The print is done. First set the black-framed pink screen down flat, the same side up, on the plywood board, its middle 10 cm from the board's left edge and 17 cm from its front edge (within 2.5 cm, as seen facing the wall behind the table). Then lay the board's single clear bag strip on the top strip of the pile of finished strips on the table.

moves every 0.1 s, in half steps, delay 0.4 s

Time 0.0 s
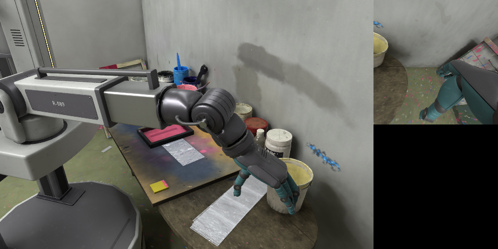C530 R537614363500600500595500470093t515490622i521603619m504605623r487605619l472601598e488567381

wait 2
Ri501500500r500493502l500498501
Ri502500500m501500500r500464501l501481507
Rm502500500r501442485l504457503
Rm502500500r503439464l509440482
Ri501500500r504462462l509452467
Rr503484472
Rl503493484
hold
R501502507500502500500t500504500i500497501m500496500r500499497l501499498
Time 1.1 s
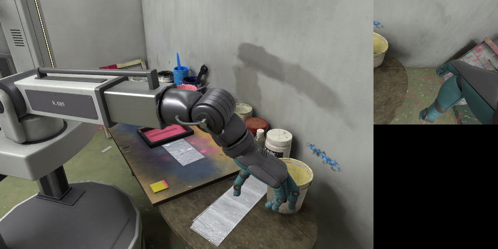C530 R537614363500600500595500470093t515490622i523603619m506605623r490540599l477547595e488567381

R499506521500504500500t500507500i500494502m500493500
R499510540500506500500t500510500i500491503m500490500
R498514558500510500500t500511500i500492502m500489500r500500499
R496516575500514500500t500511500i500491502m500489500
R495520589500516500500t500511500i500491501m500489500
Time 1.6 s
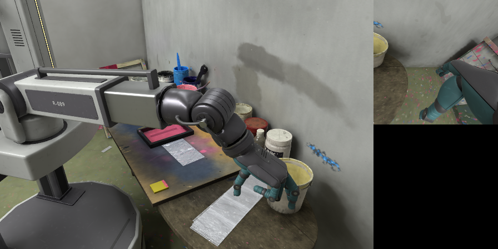C530 R537614364500600500595500469093t515492622i524602620m506603623r491531579l481533572e488567383

R495524599500516500500t500510500i500491501m500489500
R494524600500516500500t500507500m500495500
R491524600501518502500t500506500i500495500m500495500
R491522600503518500500
R488522600502518499500t500499500i500497500
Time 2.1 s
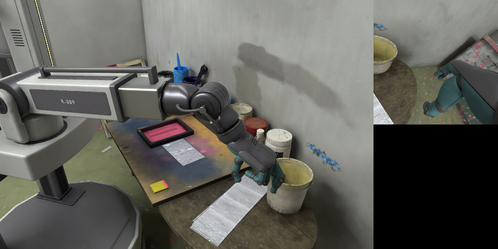C530 R536619384500600500591500458063t515509622i524587623m506586623r491531578l481532571e486572405

R485524599500518500500t500499500i500497500
R485526599501518502500i500499500m500498500l501500500
R482524599501516502500t500508499i500495500m500494499r500500497l501500498
R478524597501516502500t500502500i500499500m501500500r500500499l501500500
R477524596503518500500t500505499i500497500m500498499r500500499l501500499
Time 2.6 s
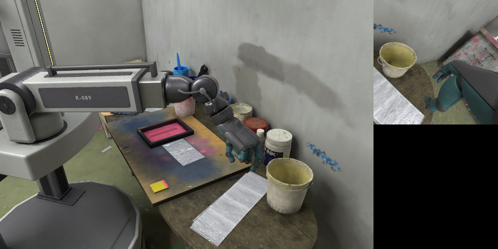C530 R533626413501600499582499443051t515515622i524581623m506580623r491531578l481532571e484577433

R475524597502518499500t500497500i500502500m500503500r500500501l500500501
R470524596501518502500
R467524593501518502500
R466524594503516500500t500499500
R459526592503516500500
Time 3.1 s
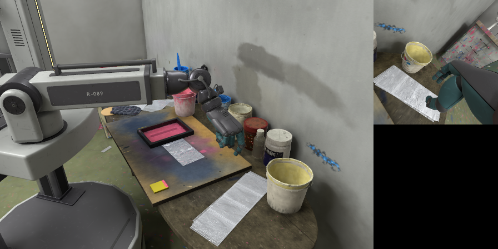C530 R528632441501600500571499429043t515519622i524577623m506577622r492531577l482532570e480583458

R455526590501518502500
R452524587501516502500
R448524586503510503500
R441524583
R439524580
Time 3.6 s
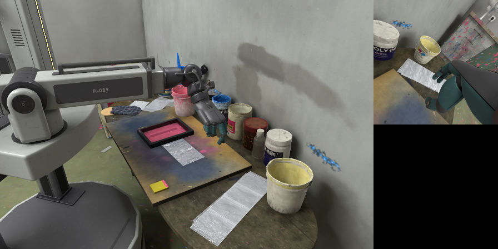C530 R519639465501600499559499420048t515516622i524579623m506579623r492531578l481532571e476587478

R438524579
R438524579
R438524579
R436526580
R438532576
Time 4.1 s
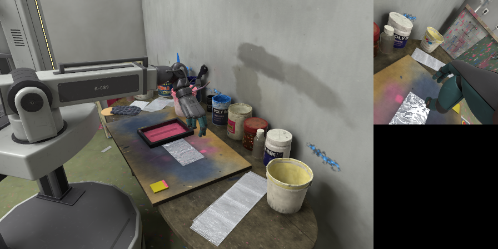C530 R504645489501600499552499415048t515516622i524579623m506579623r492531578l481532571e465592498

R444542571
R456552556
R472558535
R487554518
R495542507
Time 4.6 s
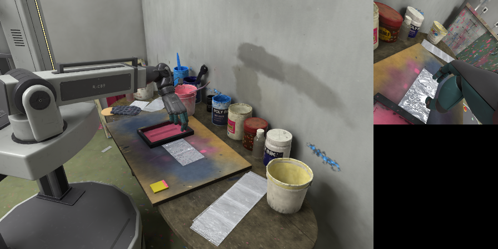C530 R485654514501600499552499415048t515516622i524579623m506579623r492531578l481532571e449601520

R500524500
R500510497
hold
hold
hold
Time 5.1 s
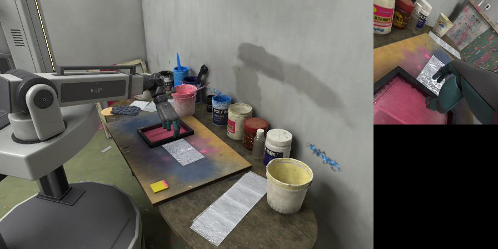C530 R479668521500600500552500415048t515516622i524579623m506579623r492531578l481532571e446611524

hold
hold
R502498499
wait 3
R499502498t500504500i500497500m500497500
R497506500502502499500t500505500i500496500m500496500
R494508499i500496500m500496500
R494508499500500500500t500503500i500494500m500496500
R496508498t500503500i500494500m500496500
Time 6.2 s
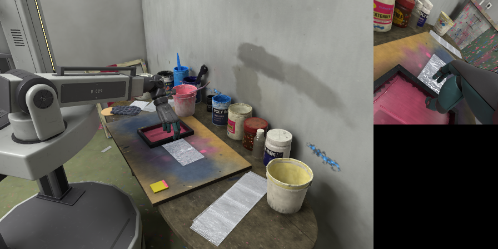C530 R480668521500600500552500415048t515516622i524579623m506579623r492531578l481532571e446611524

R497510497t500503500m500496500
R499510498t500503500
R500510500t500505499i500496500m500498500r500500499l501500499
R502510499t500501500i500500499r499500500l501500500
R502510499i500501500
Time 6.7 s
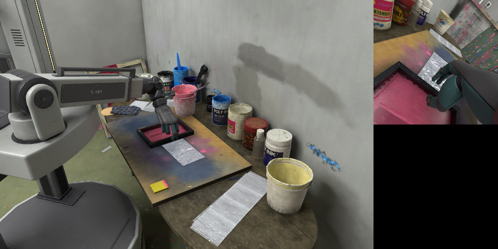C530 R478670521500600500552500415036t515522622i524572623m506573623r492531578l481532571e445612524

R502510499t500499501
R502508499
R500508497
R499510498
R502498499
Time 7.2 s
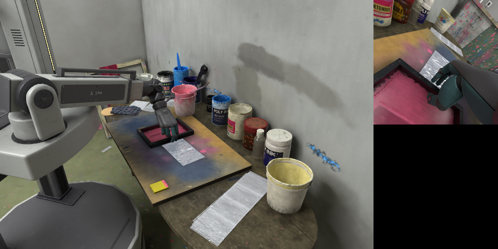C530 R478674521500600500552500414030t515525622i524570623m506570623r491531578l482532570e445616524

R502498499t499500500
hold
hold
hold
hold
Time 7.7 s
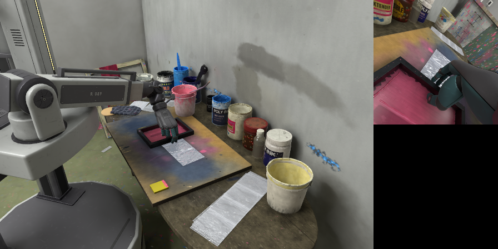C530 R478674521500600501552500414030t516525622i524570623m506570623r491531578l482532570e445616524

Rt500503500i500496500m500498500
Rt500505500i500494500m500496500
Ri500493499
Rt500504500i500493499m500496500
Rt500504500i500495499m500496500
Rt500504500m500496500
Rt500504500m500496500
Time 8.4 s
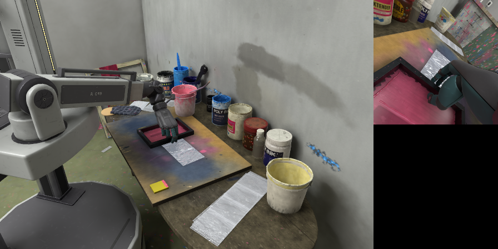C530 R478674521500600500552500415023t515528622i524566623m506567623r491531578l482532570e445616524

Rt500504500i500503500m500496500
Rt500504500i500503501m500496500
Rt500499500i500503501m500498501
Rt501511495i499496499m500495497r501500498l501500499
Rt503525488i498487496m499488493r501499496l501500497
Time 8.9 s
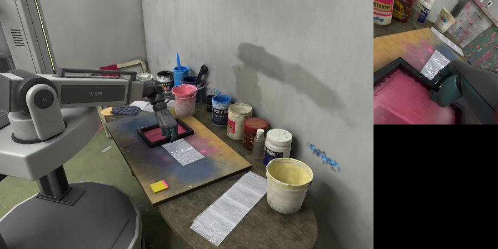C530 R478674521500600500552500415013t515533622i524561622m506561623r491531578l482532570e445616524

Rt505536480i497481494m499482490l502499496
Rt505533481i498484494m499482490r500499496l502499496
Rm499482490r500499496l502500496
Rr500499496l501499496
Rm499481490r500499496l501499496
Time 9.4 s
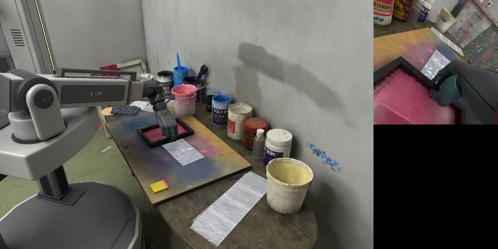C530 R478675521500600500552500415008t516537621i523560622m506560622r492531576l482532568e445616524

Rr500499496l501499496
Rr500499496
R502494499r500499496l500500498
R502486499501500502500r500499496l500501498
R500476497504500502500
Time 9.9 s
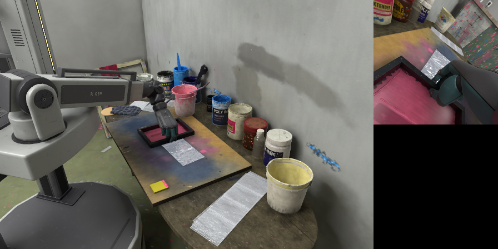C530 R478675521500600500552500415007t516538621i524560622m506560622r492529571l484530562e445616524

R500464497505500503500
R500460497505500503500t504532481r500500497l500501499
R502466499
R502476499504500502500
hold
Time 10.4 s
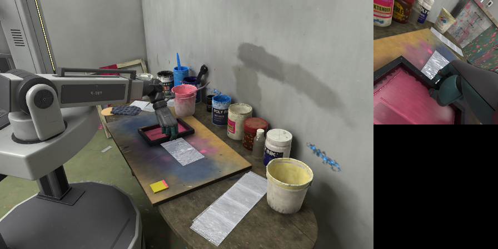C530 R478671521499600502552502415008t516537621i524560622m506559622r492528566l483531558e445611523

hold
R500498500t503533481r499501498
hold
hold
R492498506
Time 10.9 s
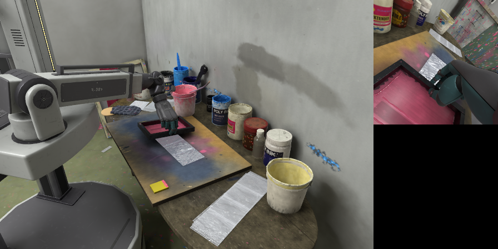C530 R478664521498600504552505415008t517537621i524560622m505559622r492528564l483531556e446607522

R483498517501498502500
R471498528501496502500
R461498537500496500500
R448498547500496500500
R440500556501494502500t502532481i496484494
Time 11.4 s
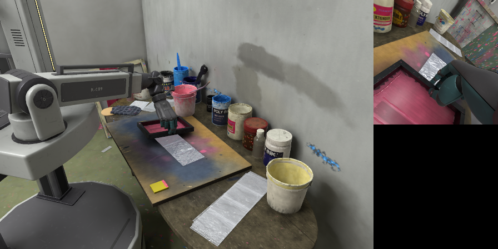C530 R476664523497600504553505415008t517537621i524560622m505559622r492529564l483531556e444606524

R437498562501494502500
R433498564501494502500
R437504559501494502500
R443510554501494502500
R459522538
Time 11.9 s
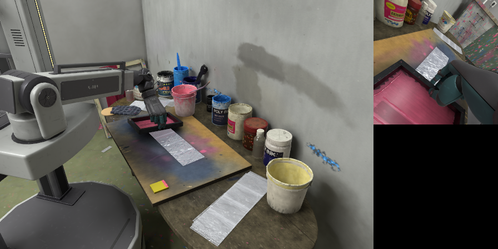C530 R462664537498600504557504418008t516537621i523561622m505559622r492529564l483531556e432607535

R476532522
R488530510
R495524504t501532482m500483491
R500518500
R502514499501500502500
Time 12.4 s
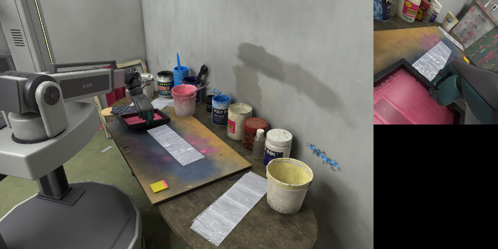C530 R449669550498600503560504420007t516537621i522561622m505558622r492529564l483531556e421611546

Rt502531482i499482494m504482489
R500510497
hold
Rt501531483m502483491
Rt500525488i497487496m501486493r500500499
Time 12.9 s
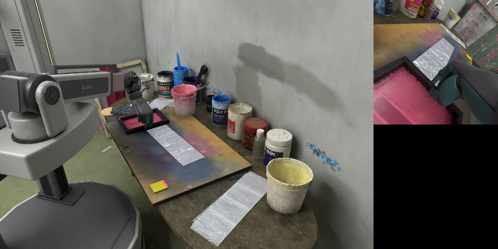C530 R448673551497600504560505420007t515538621i522561622m501558622r492529564l483531556e421614546

R500510500t499509497i499496499m501496498r500500499
R500512500t500499500i500501500m500501500r499500500
R502510499r499500500
Rr500500499
R502496499t500500499i500501500m500501500r500500499
R502492499t500498500i500503500m500503500r500500501l500500501
R502482499t500491500i500509500m500509500r500500503l500499504
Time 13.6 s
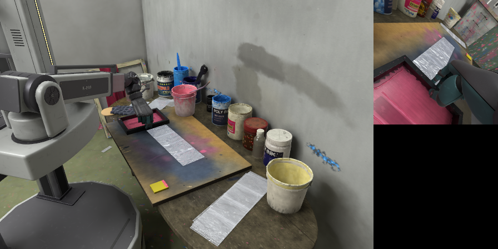C530 R448674551497600504559505420011t516535621i523563622m504559622r492528564l483531556e421615546

R505472496t500487501i500512501m501512501r500501506l500500508
R520468486498502501500t500488500i500512500m502512501l500500506
R538472480497504500500t499493500i500507500m502507501r500502508l500501508
R548484474497506500500i500502500r500502506l500501505
R551498471496506501500i500499500m501501500r499502506l500502504
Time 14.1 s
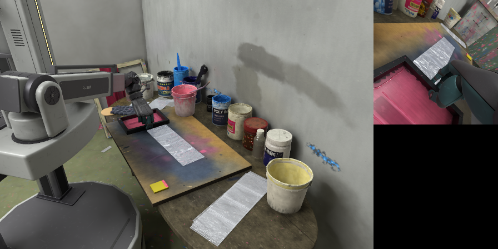C530 R448673551497600504560505420018t516532621i524566622m503563622r492528565l482531557e421614546

R551510474496506501500i500498500l500501502
R544522478496506501500i500498500r500500502l500500504
R527528486497504500500l500500503
R511528494499502498500
R502516499
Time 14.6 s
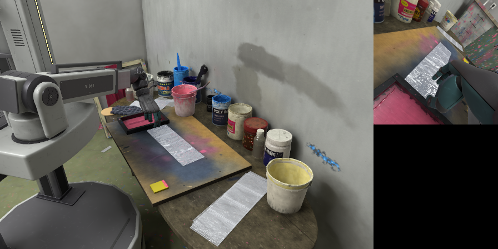C530 R459668544496600501556503417041t515520621i524577623m506575623r491531577l482532567e432610543

hold
hold
R500500497
R500504497500502500500
R499508496
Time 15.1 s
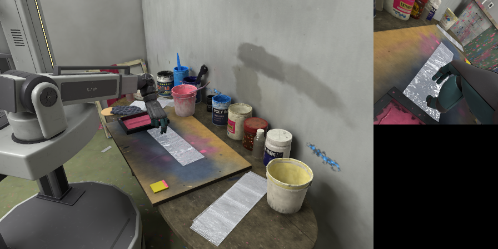C530 R464674542496600499554502416040t515520621i524575623m506575623r492531578l482532570e436615543

R499510496
R500510497
R502498499
Rt500501501
Rt500500501
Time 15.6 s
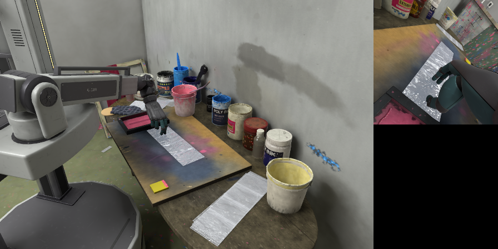C530 R464675541496600499553501415040t515520621i524575623m506574622r492531578l482532570e436617543

hold
hold
R500500500
hold
R500502497
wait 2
R502504499t500501500i500499500
R503504500501500502500t500505500i500496500m500496500
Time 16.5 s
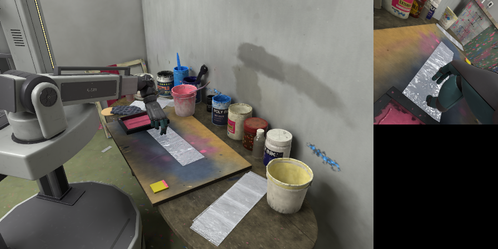C530 R464675541496600499553502415039t515521622i524575623m506575623r492531578l482532570e436616542

Ri500495500
R502504499501500502500t500505500i500495500m500496500
Rt500505500i500494500m500496501
Rt500505500i500494500m500496501
R500504500t500505500i500493500m500496500
R500504500503500500500t500505500i500493500m500495500
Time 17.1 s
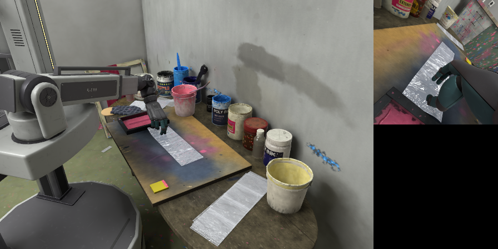C530 R464675541495600500553503415035t515523622i524573623m506572623r492531578l482532570e436616542

Rt500505500i500493499m500495500
Rt500505500i500494499m500496500
R502504499501500502500t500506499i500495499m500495500
Rt500507499m500495500
R500504497501500502500i500496499
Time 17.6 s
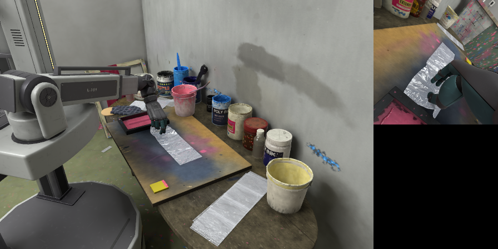C530 R464675541495600501553503415021t515529622i524564623m506566623r492531578l482532570e436616542

R500502497t500505500i500496499m500496501
Rt500505500i500496499m500496501
Rt500505500i500496499m500496500
Rt500506500i500496499m500495500
Rt500506500i500495499m500495500
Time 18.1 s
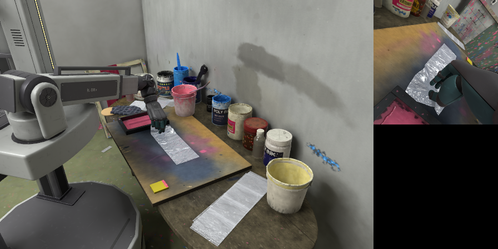C530 R464675541494600502553505415008t515535622i524556622m506558622r492531578l482532570e437616541

Rt500502499m500495500
Rt500504498i499498499m500498499
Rt502517493i498494497m500493496r500500498l501500499
Rt503527487i496489495m499488493r500499496l501499496
Rt504529486i496489495l502499496
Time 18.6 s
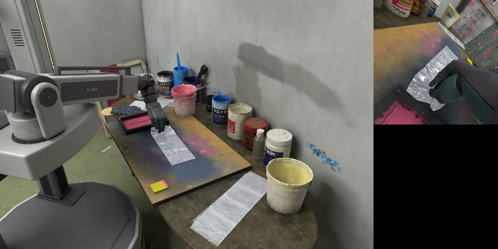C530 R464675541494600502553505415000t515538623i524551620m506552624r492531578l482532570e437615541

Rt503525488i497492496m499489494r500499496l502499496
Rt503522490i498494497m500490495r500499496l501499496
Rt503521491m501491495r500499496l501499496
Rt502520492i498495498r500499496l501499496
Rt502518492m501492496r500499496l501500496
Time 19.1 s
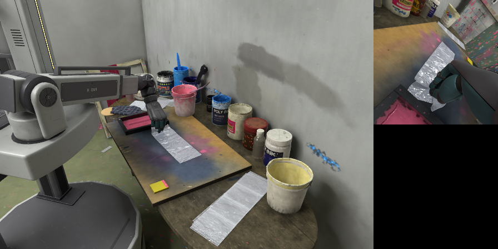C530 R464675541494600502553505415000t515541622i522548619m504550623r492530575l483531566e437616541

Rr500499496
Rt500516493m497492496r500499496l500500498
Rr500499496l500500498
Rr500500496
Rm500492496l500501499
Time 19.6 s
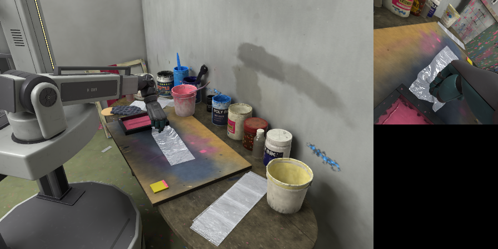C530 R464675541494600502553505415000t516542622i523549619m507551623r492529570l484530560e437616541

Ri499494498r500500497
Rr500500497
hold
Rr500501498
hold
R502496499t501515493
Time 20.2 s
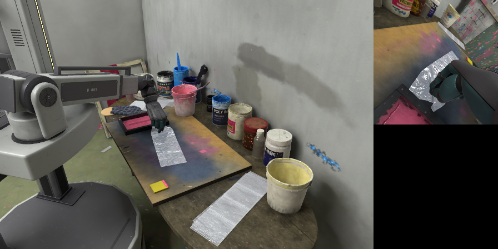C530 R464675541494600502553505415000t516542622i523549619m506551623r492528565l483531556e437616541

R500486497t501515494i499495498
R502470493t501514494i499496498m500493496
R507456489
R512446483m500493497
R517438473t500513495m499493497
R522430464
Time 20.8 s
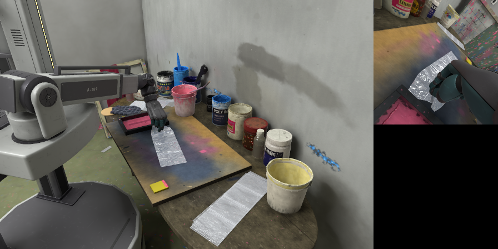C530 R464672541494600502553505415000t516542622i524548619m506551623r492529564l483531556e437613541

R527426457
R528426455
R528428455
R528426455
R529426456
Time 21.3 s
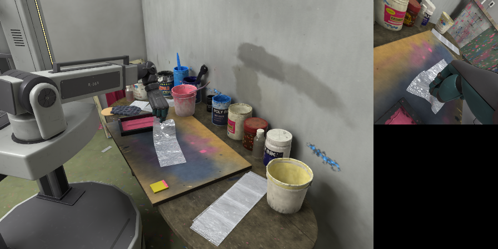C530 R469654533494600502553505415000t516541622i523548619m506551623r492529564l483531556e440598533

R529428456
R526434459
R522442464
R522450470
R517462476
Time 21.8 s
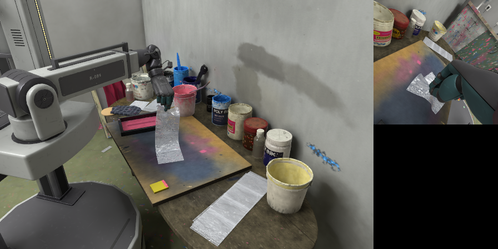C530 R477633521494600503553505415000t516542623i523548619m506551623r492529564l483531556e445581522

R511474481
R507484489
hold
hold
hold
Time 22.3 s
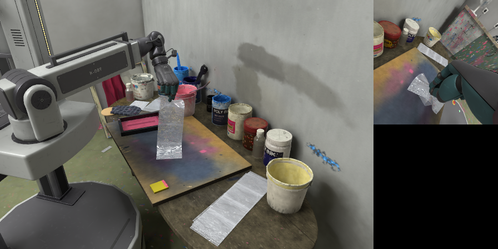C530 R481622514494600502553505415000t516542622i523548619m506551623r492529564l483531556e449573517

hold
hold
hold
hold
hold
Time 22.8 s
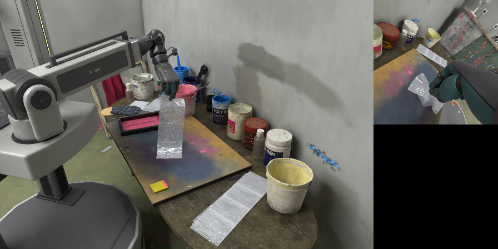C530 R481620513494600502553505415000t516542623i523548619m506551623r492529564l483531556e449571516

hold
hold
hold
hold
hold
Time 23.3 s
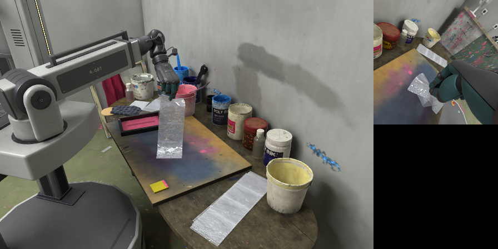C530 R481620513494600502553505415000t516542622i523548619m506551623r492529564l483531556e449571516

R511492491
R522482482
R534472472
R548466464
R563462454
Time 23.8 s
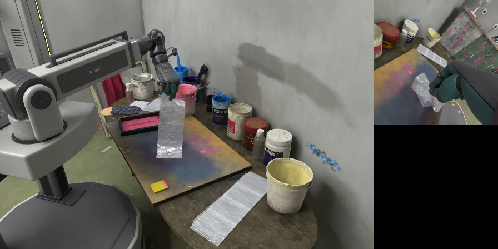C530 R482620513494600502553505415000t516542623i523548619m506551623r492529564l483531556e449571516

R573462447
R579468442
R580474440
R574484445
R563490451
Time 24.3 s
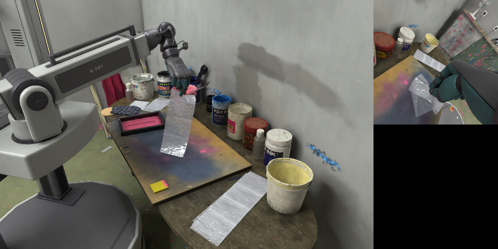C530 R494612504494600502553505415000t516542623i523548619m506551623r492529564l483531556e458565510

R551494461499492496500
R540498470499482493500
R533500474498474491500
R533502474500468490500
R531502475500464490500
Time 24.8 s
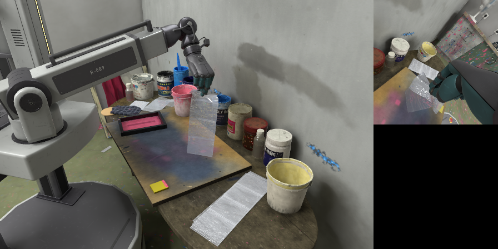C530 R514606489494600502554505416000t516542623i523548619m506551623r492529564l483531556e476559498

R530502476498464488500
R530504476498464488500
R531504475500464490500
R531504475501464489500
R531504475500464487500
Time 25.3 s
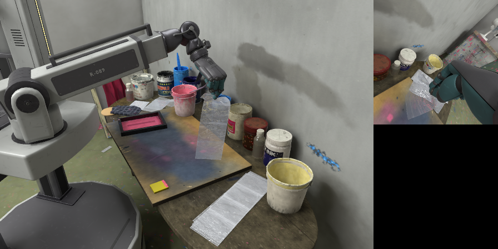C530 R524606481502600501577499437000t516541623i523548619m506552623r492529564l483531556e476561486

R531506475500464490500
R531506475500464490500
R531504475501464489500
R530504473501466489500
R531504472500466490500
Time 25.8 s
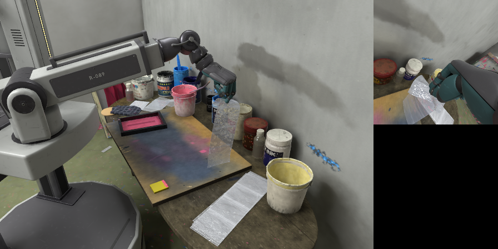C530 R532607475511599502593491463000t516541623i523548619m506552623r492529564l483531556e476564475

R533504474500464490500
R531504475500464490500
R531504475500464490500
R531504475500466490500
R533504474501466489500
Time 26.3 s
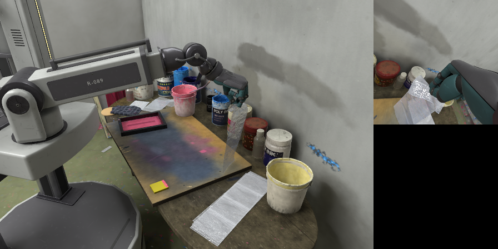C530 R542608468519598507598481500000t516541623i523548619m506552623r492529564l483531556e480568458

R533504474501464489500
R531504472500464490500
R531504472500464490500
R531504475500466490500
R530502476499474493500
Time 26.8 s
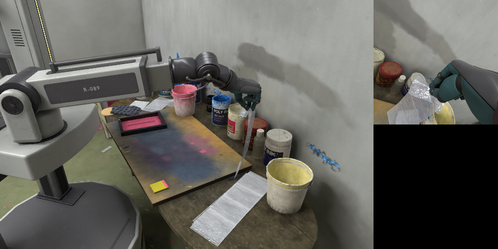C530 R551609461525596514590471532000t515541623i523548619m506552624r492529564l483531556e489571443

R525502480499486496500
R514502489499494498500
R503502495500498500500
hold
hold
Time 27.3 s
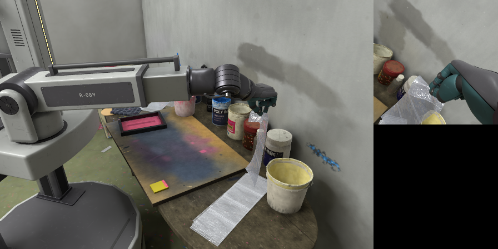C530 R559610455528594520577466554000t515541623i523548619m506552624r492529564l483531556e501574430

hold
hold
hold
hold
hold
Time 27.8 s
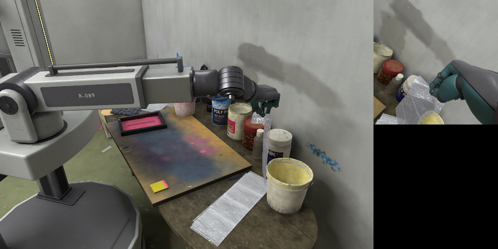C530 R559610454528594520576466555000t515541623i523548619m506552624r492529564l483531556e502574430

hold
hold
hold
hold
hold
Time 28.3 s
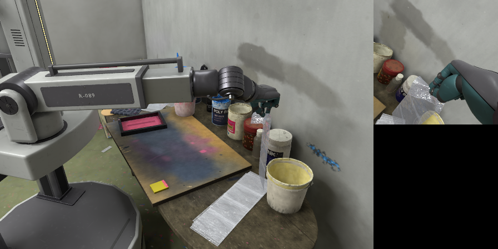C530 R559610454528594520576466555000t515541623i523548619m506552624r492529564l483531556e502574430

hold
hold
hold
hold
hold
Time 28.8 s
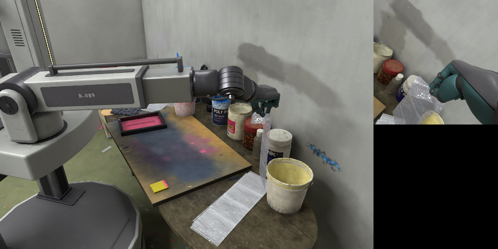C530 R559610454528594520576466555000t515541623i523548619m506552624r492529564l483531556e502574430

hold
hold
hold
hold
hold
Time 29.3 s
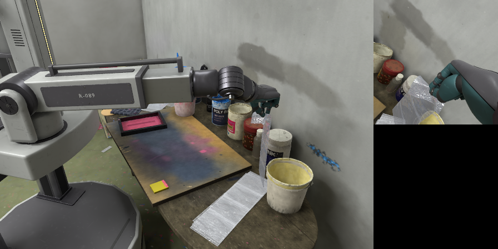C530 R559610454528594520576466555000t515541623i523548619m506552624r492529564l483531556e502574430

R500498500500484500500
R497496503500468500500
R497494503500464500500
R496494501501464502500
R497494500501464502500
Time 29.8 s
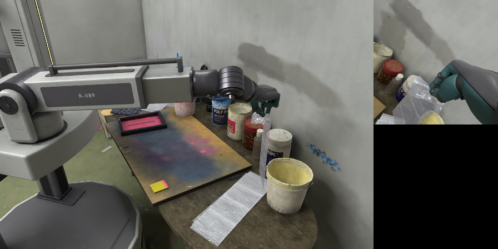C530 R559610455527594521573466559000t515541623i523548619m506552624r492529564l483531556e503574429

R498496501500464500500
R497496503500462500500
R497496503501462502500
R497496503501466502500
R498496501501474502500
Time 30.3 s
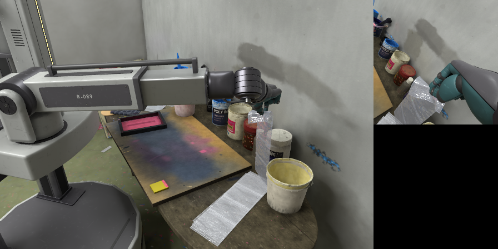C530 R558609456519594529549466580000t515541623i523548619m506552624r492529564l483531556e514573422

R499498498501486502500
hold
hold
hold
hold
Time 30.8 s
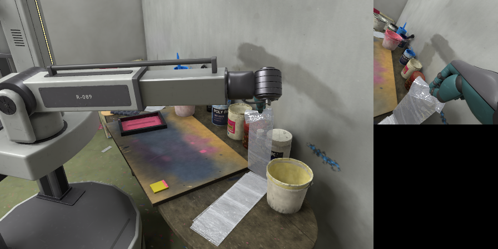C530 R557608457510594533526465590000t515541623i523548619m506552624r492529564l483531556e524572419

hold
hold
R490504488
R479510474502502499500
R465518459502504499500
R454526447502504499500
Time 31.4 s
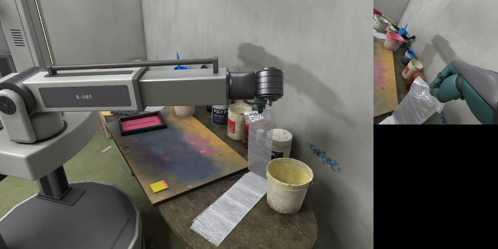C530 R557608457509594533526465590000t515541623i523548619m506552624r492529564l483531556e524572419

R450536438
R447546435
R450554438498500501500
R455558441497500503500
R459566443495500504500
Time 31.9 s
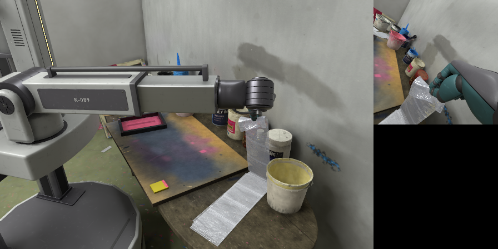C530 R548613447512593534528464589000t515541623i523548619m506552624r492529564l483531556e512578409

R462568446494500505500
R463572448492500509500
R465574451489500512500
R468576454487500513500
R470574457486498511500
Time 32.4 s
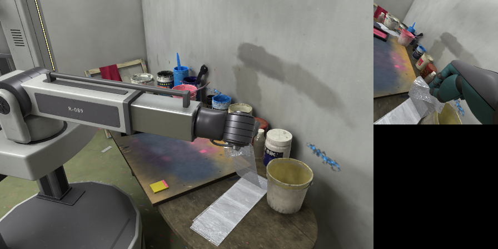C530 R535628432511594533529465589000t515541623i523548619m506552624r492529564l483531556e503588399

R473580457484498513500
R475582459486500514500
R477580462486500514500
R478578466486500511500
R484566474489500509500
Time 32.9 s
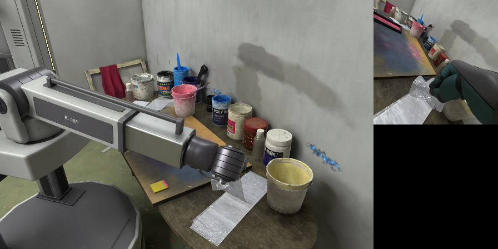C530 R524651418500597523532479592000t515541623i523548619m506552624r492529564l483531556e497605390

R489554480492500506500
R494538487
R495526491
R498514494
hold
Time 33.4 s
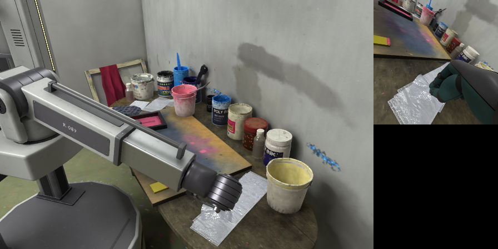C530 R518672409490599512533492594000t515541623i523548619m506552624r492529564l483531556e497619386

R500500500
hold
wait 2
Rt501511495i499499500m499494497r499500500l500500502
Rt501502497i501507502m500502498r499501506
R500500497t500490499i501516504m500512499l500499509
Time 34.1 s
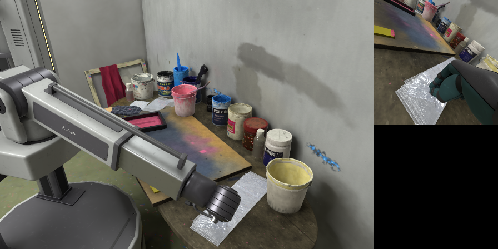C530 R517677407489599511533493594000t515541623i523548619m506552624r492529564l483531556e496622386

Rt500487500m500515500r499502511l499501512
Rt500487501i500513502
R500500500
Ri500504500r500501502
Rt500499500l500501502
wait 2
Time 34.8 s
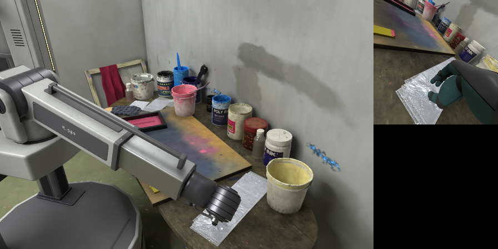C530 R517677407489599511533493594024t515528622i524566623m506567623r491531577l482532568e496622385

R499500498
R497500497
R496498495l501500501
R496496495
R497492493
R497484493
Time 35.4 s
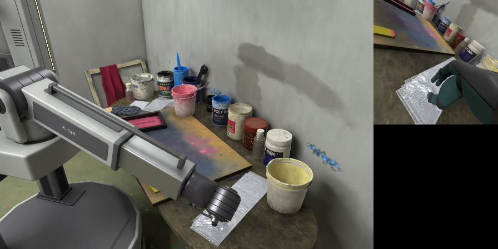C530 R517677407489599511533493594025t515527622i524568623m506568623r491532578l481533570e496622385

R495474494
R495462494
R496446495
R496430495
R497424497
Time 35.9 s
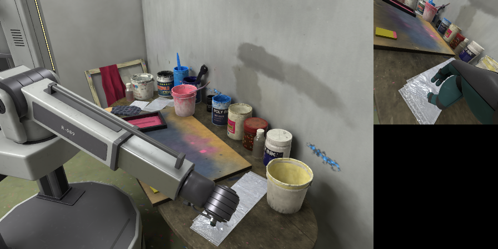C530 R516675405489599511533493594026t515527622i524568623m506568623r491532578l482532570e495620384

R500428497
R499438498
R499456498
R502476499
R502490499
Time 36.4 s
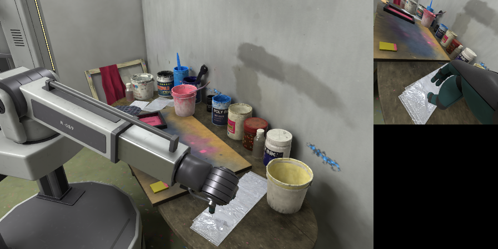C530 R515657404489599511533493594026t515527622i524568623m506568623r491532578l482532570e493603384

hold
hold
hold
hold
R500502500
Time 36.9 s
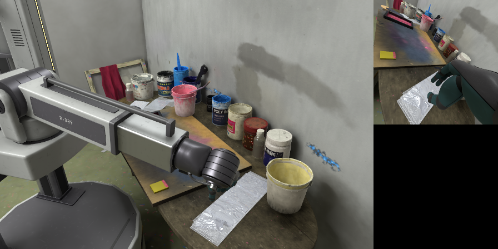C530 R514648404489599511533493594026t515527622i524568623m506568623r491532578l482532570e493597384

hold
hold
hold
hold
hold
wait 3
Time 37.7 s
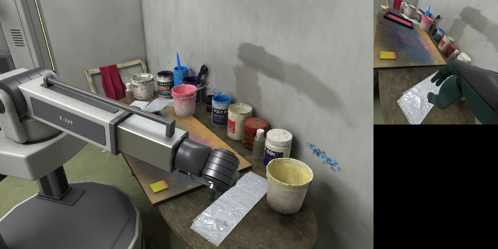C530 R514648404489599511533493594026t515527622i524568623m506568623r491532578l482532570e493598384

hold
hold
hold
hold
hold
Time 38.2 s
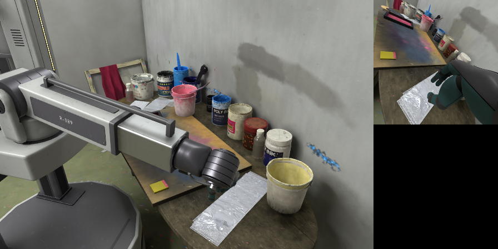C530 R514648404489599511533493594026t515527622i524568623m506568623r491532578l482532570e493598384

done
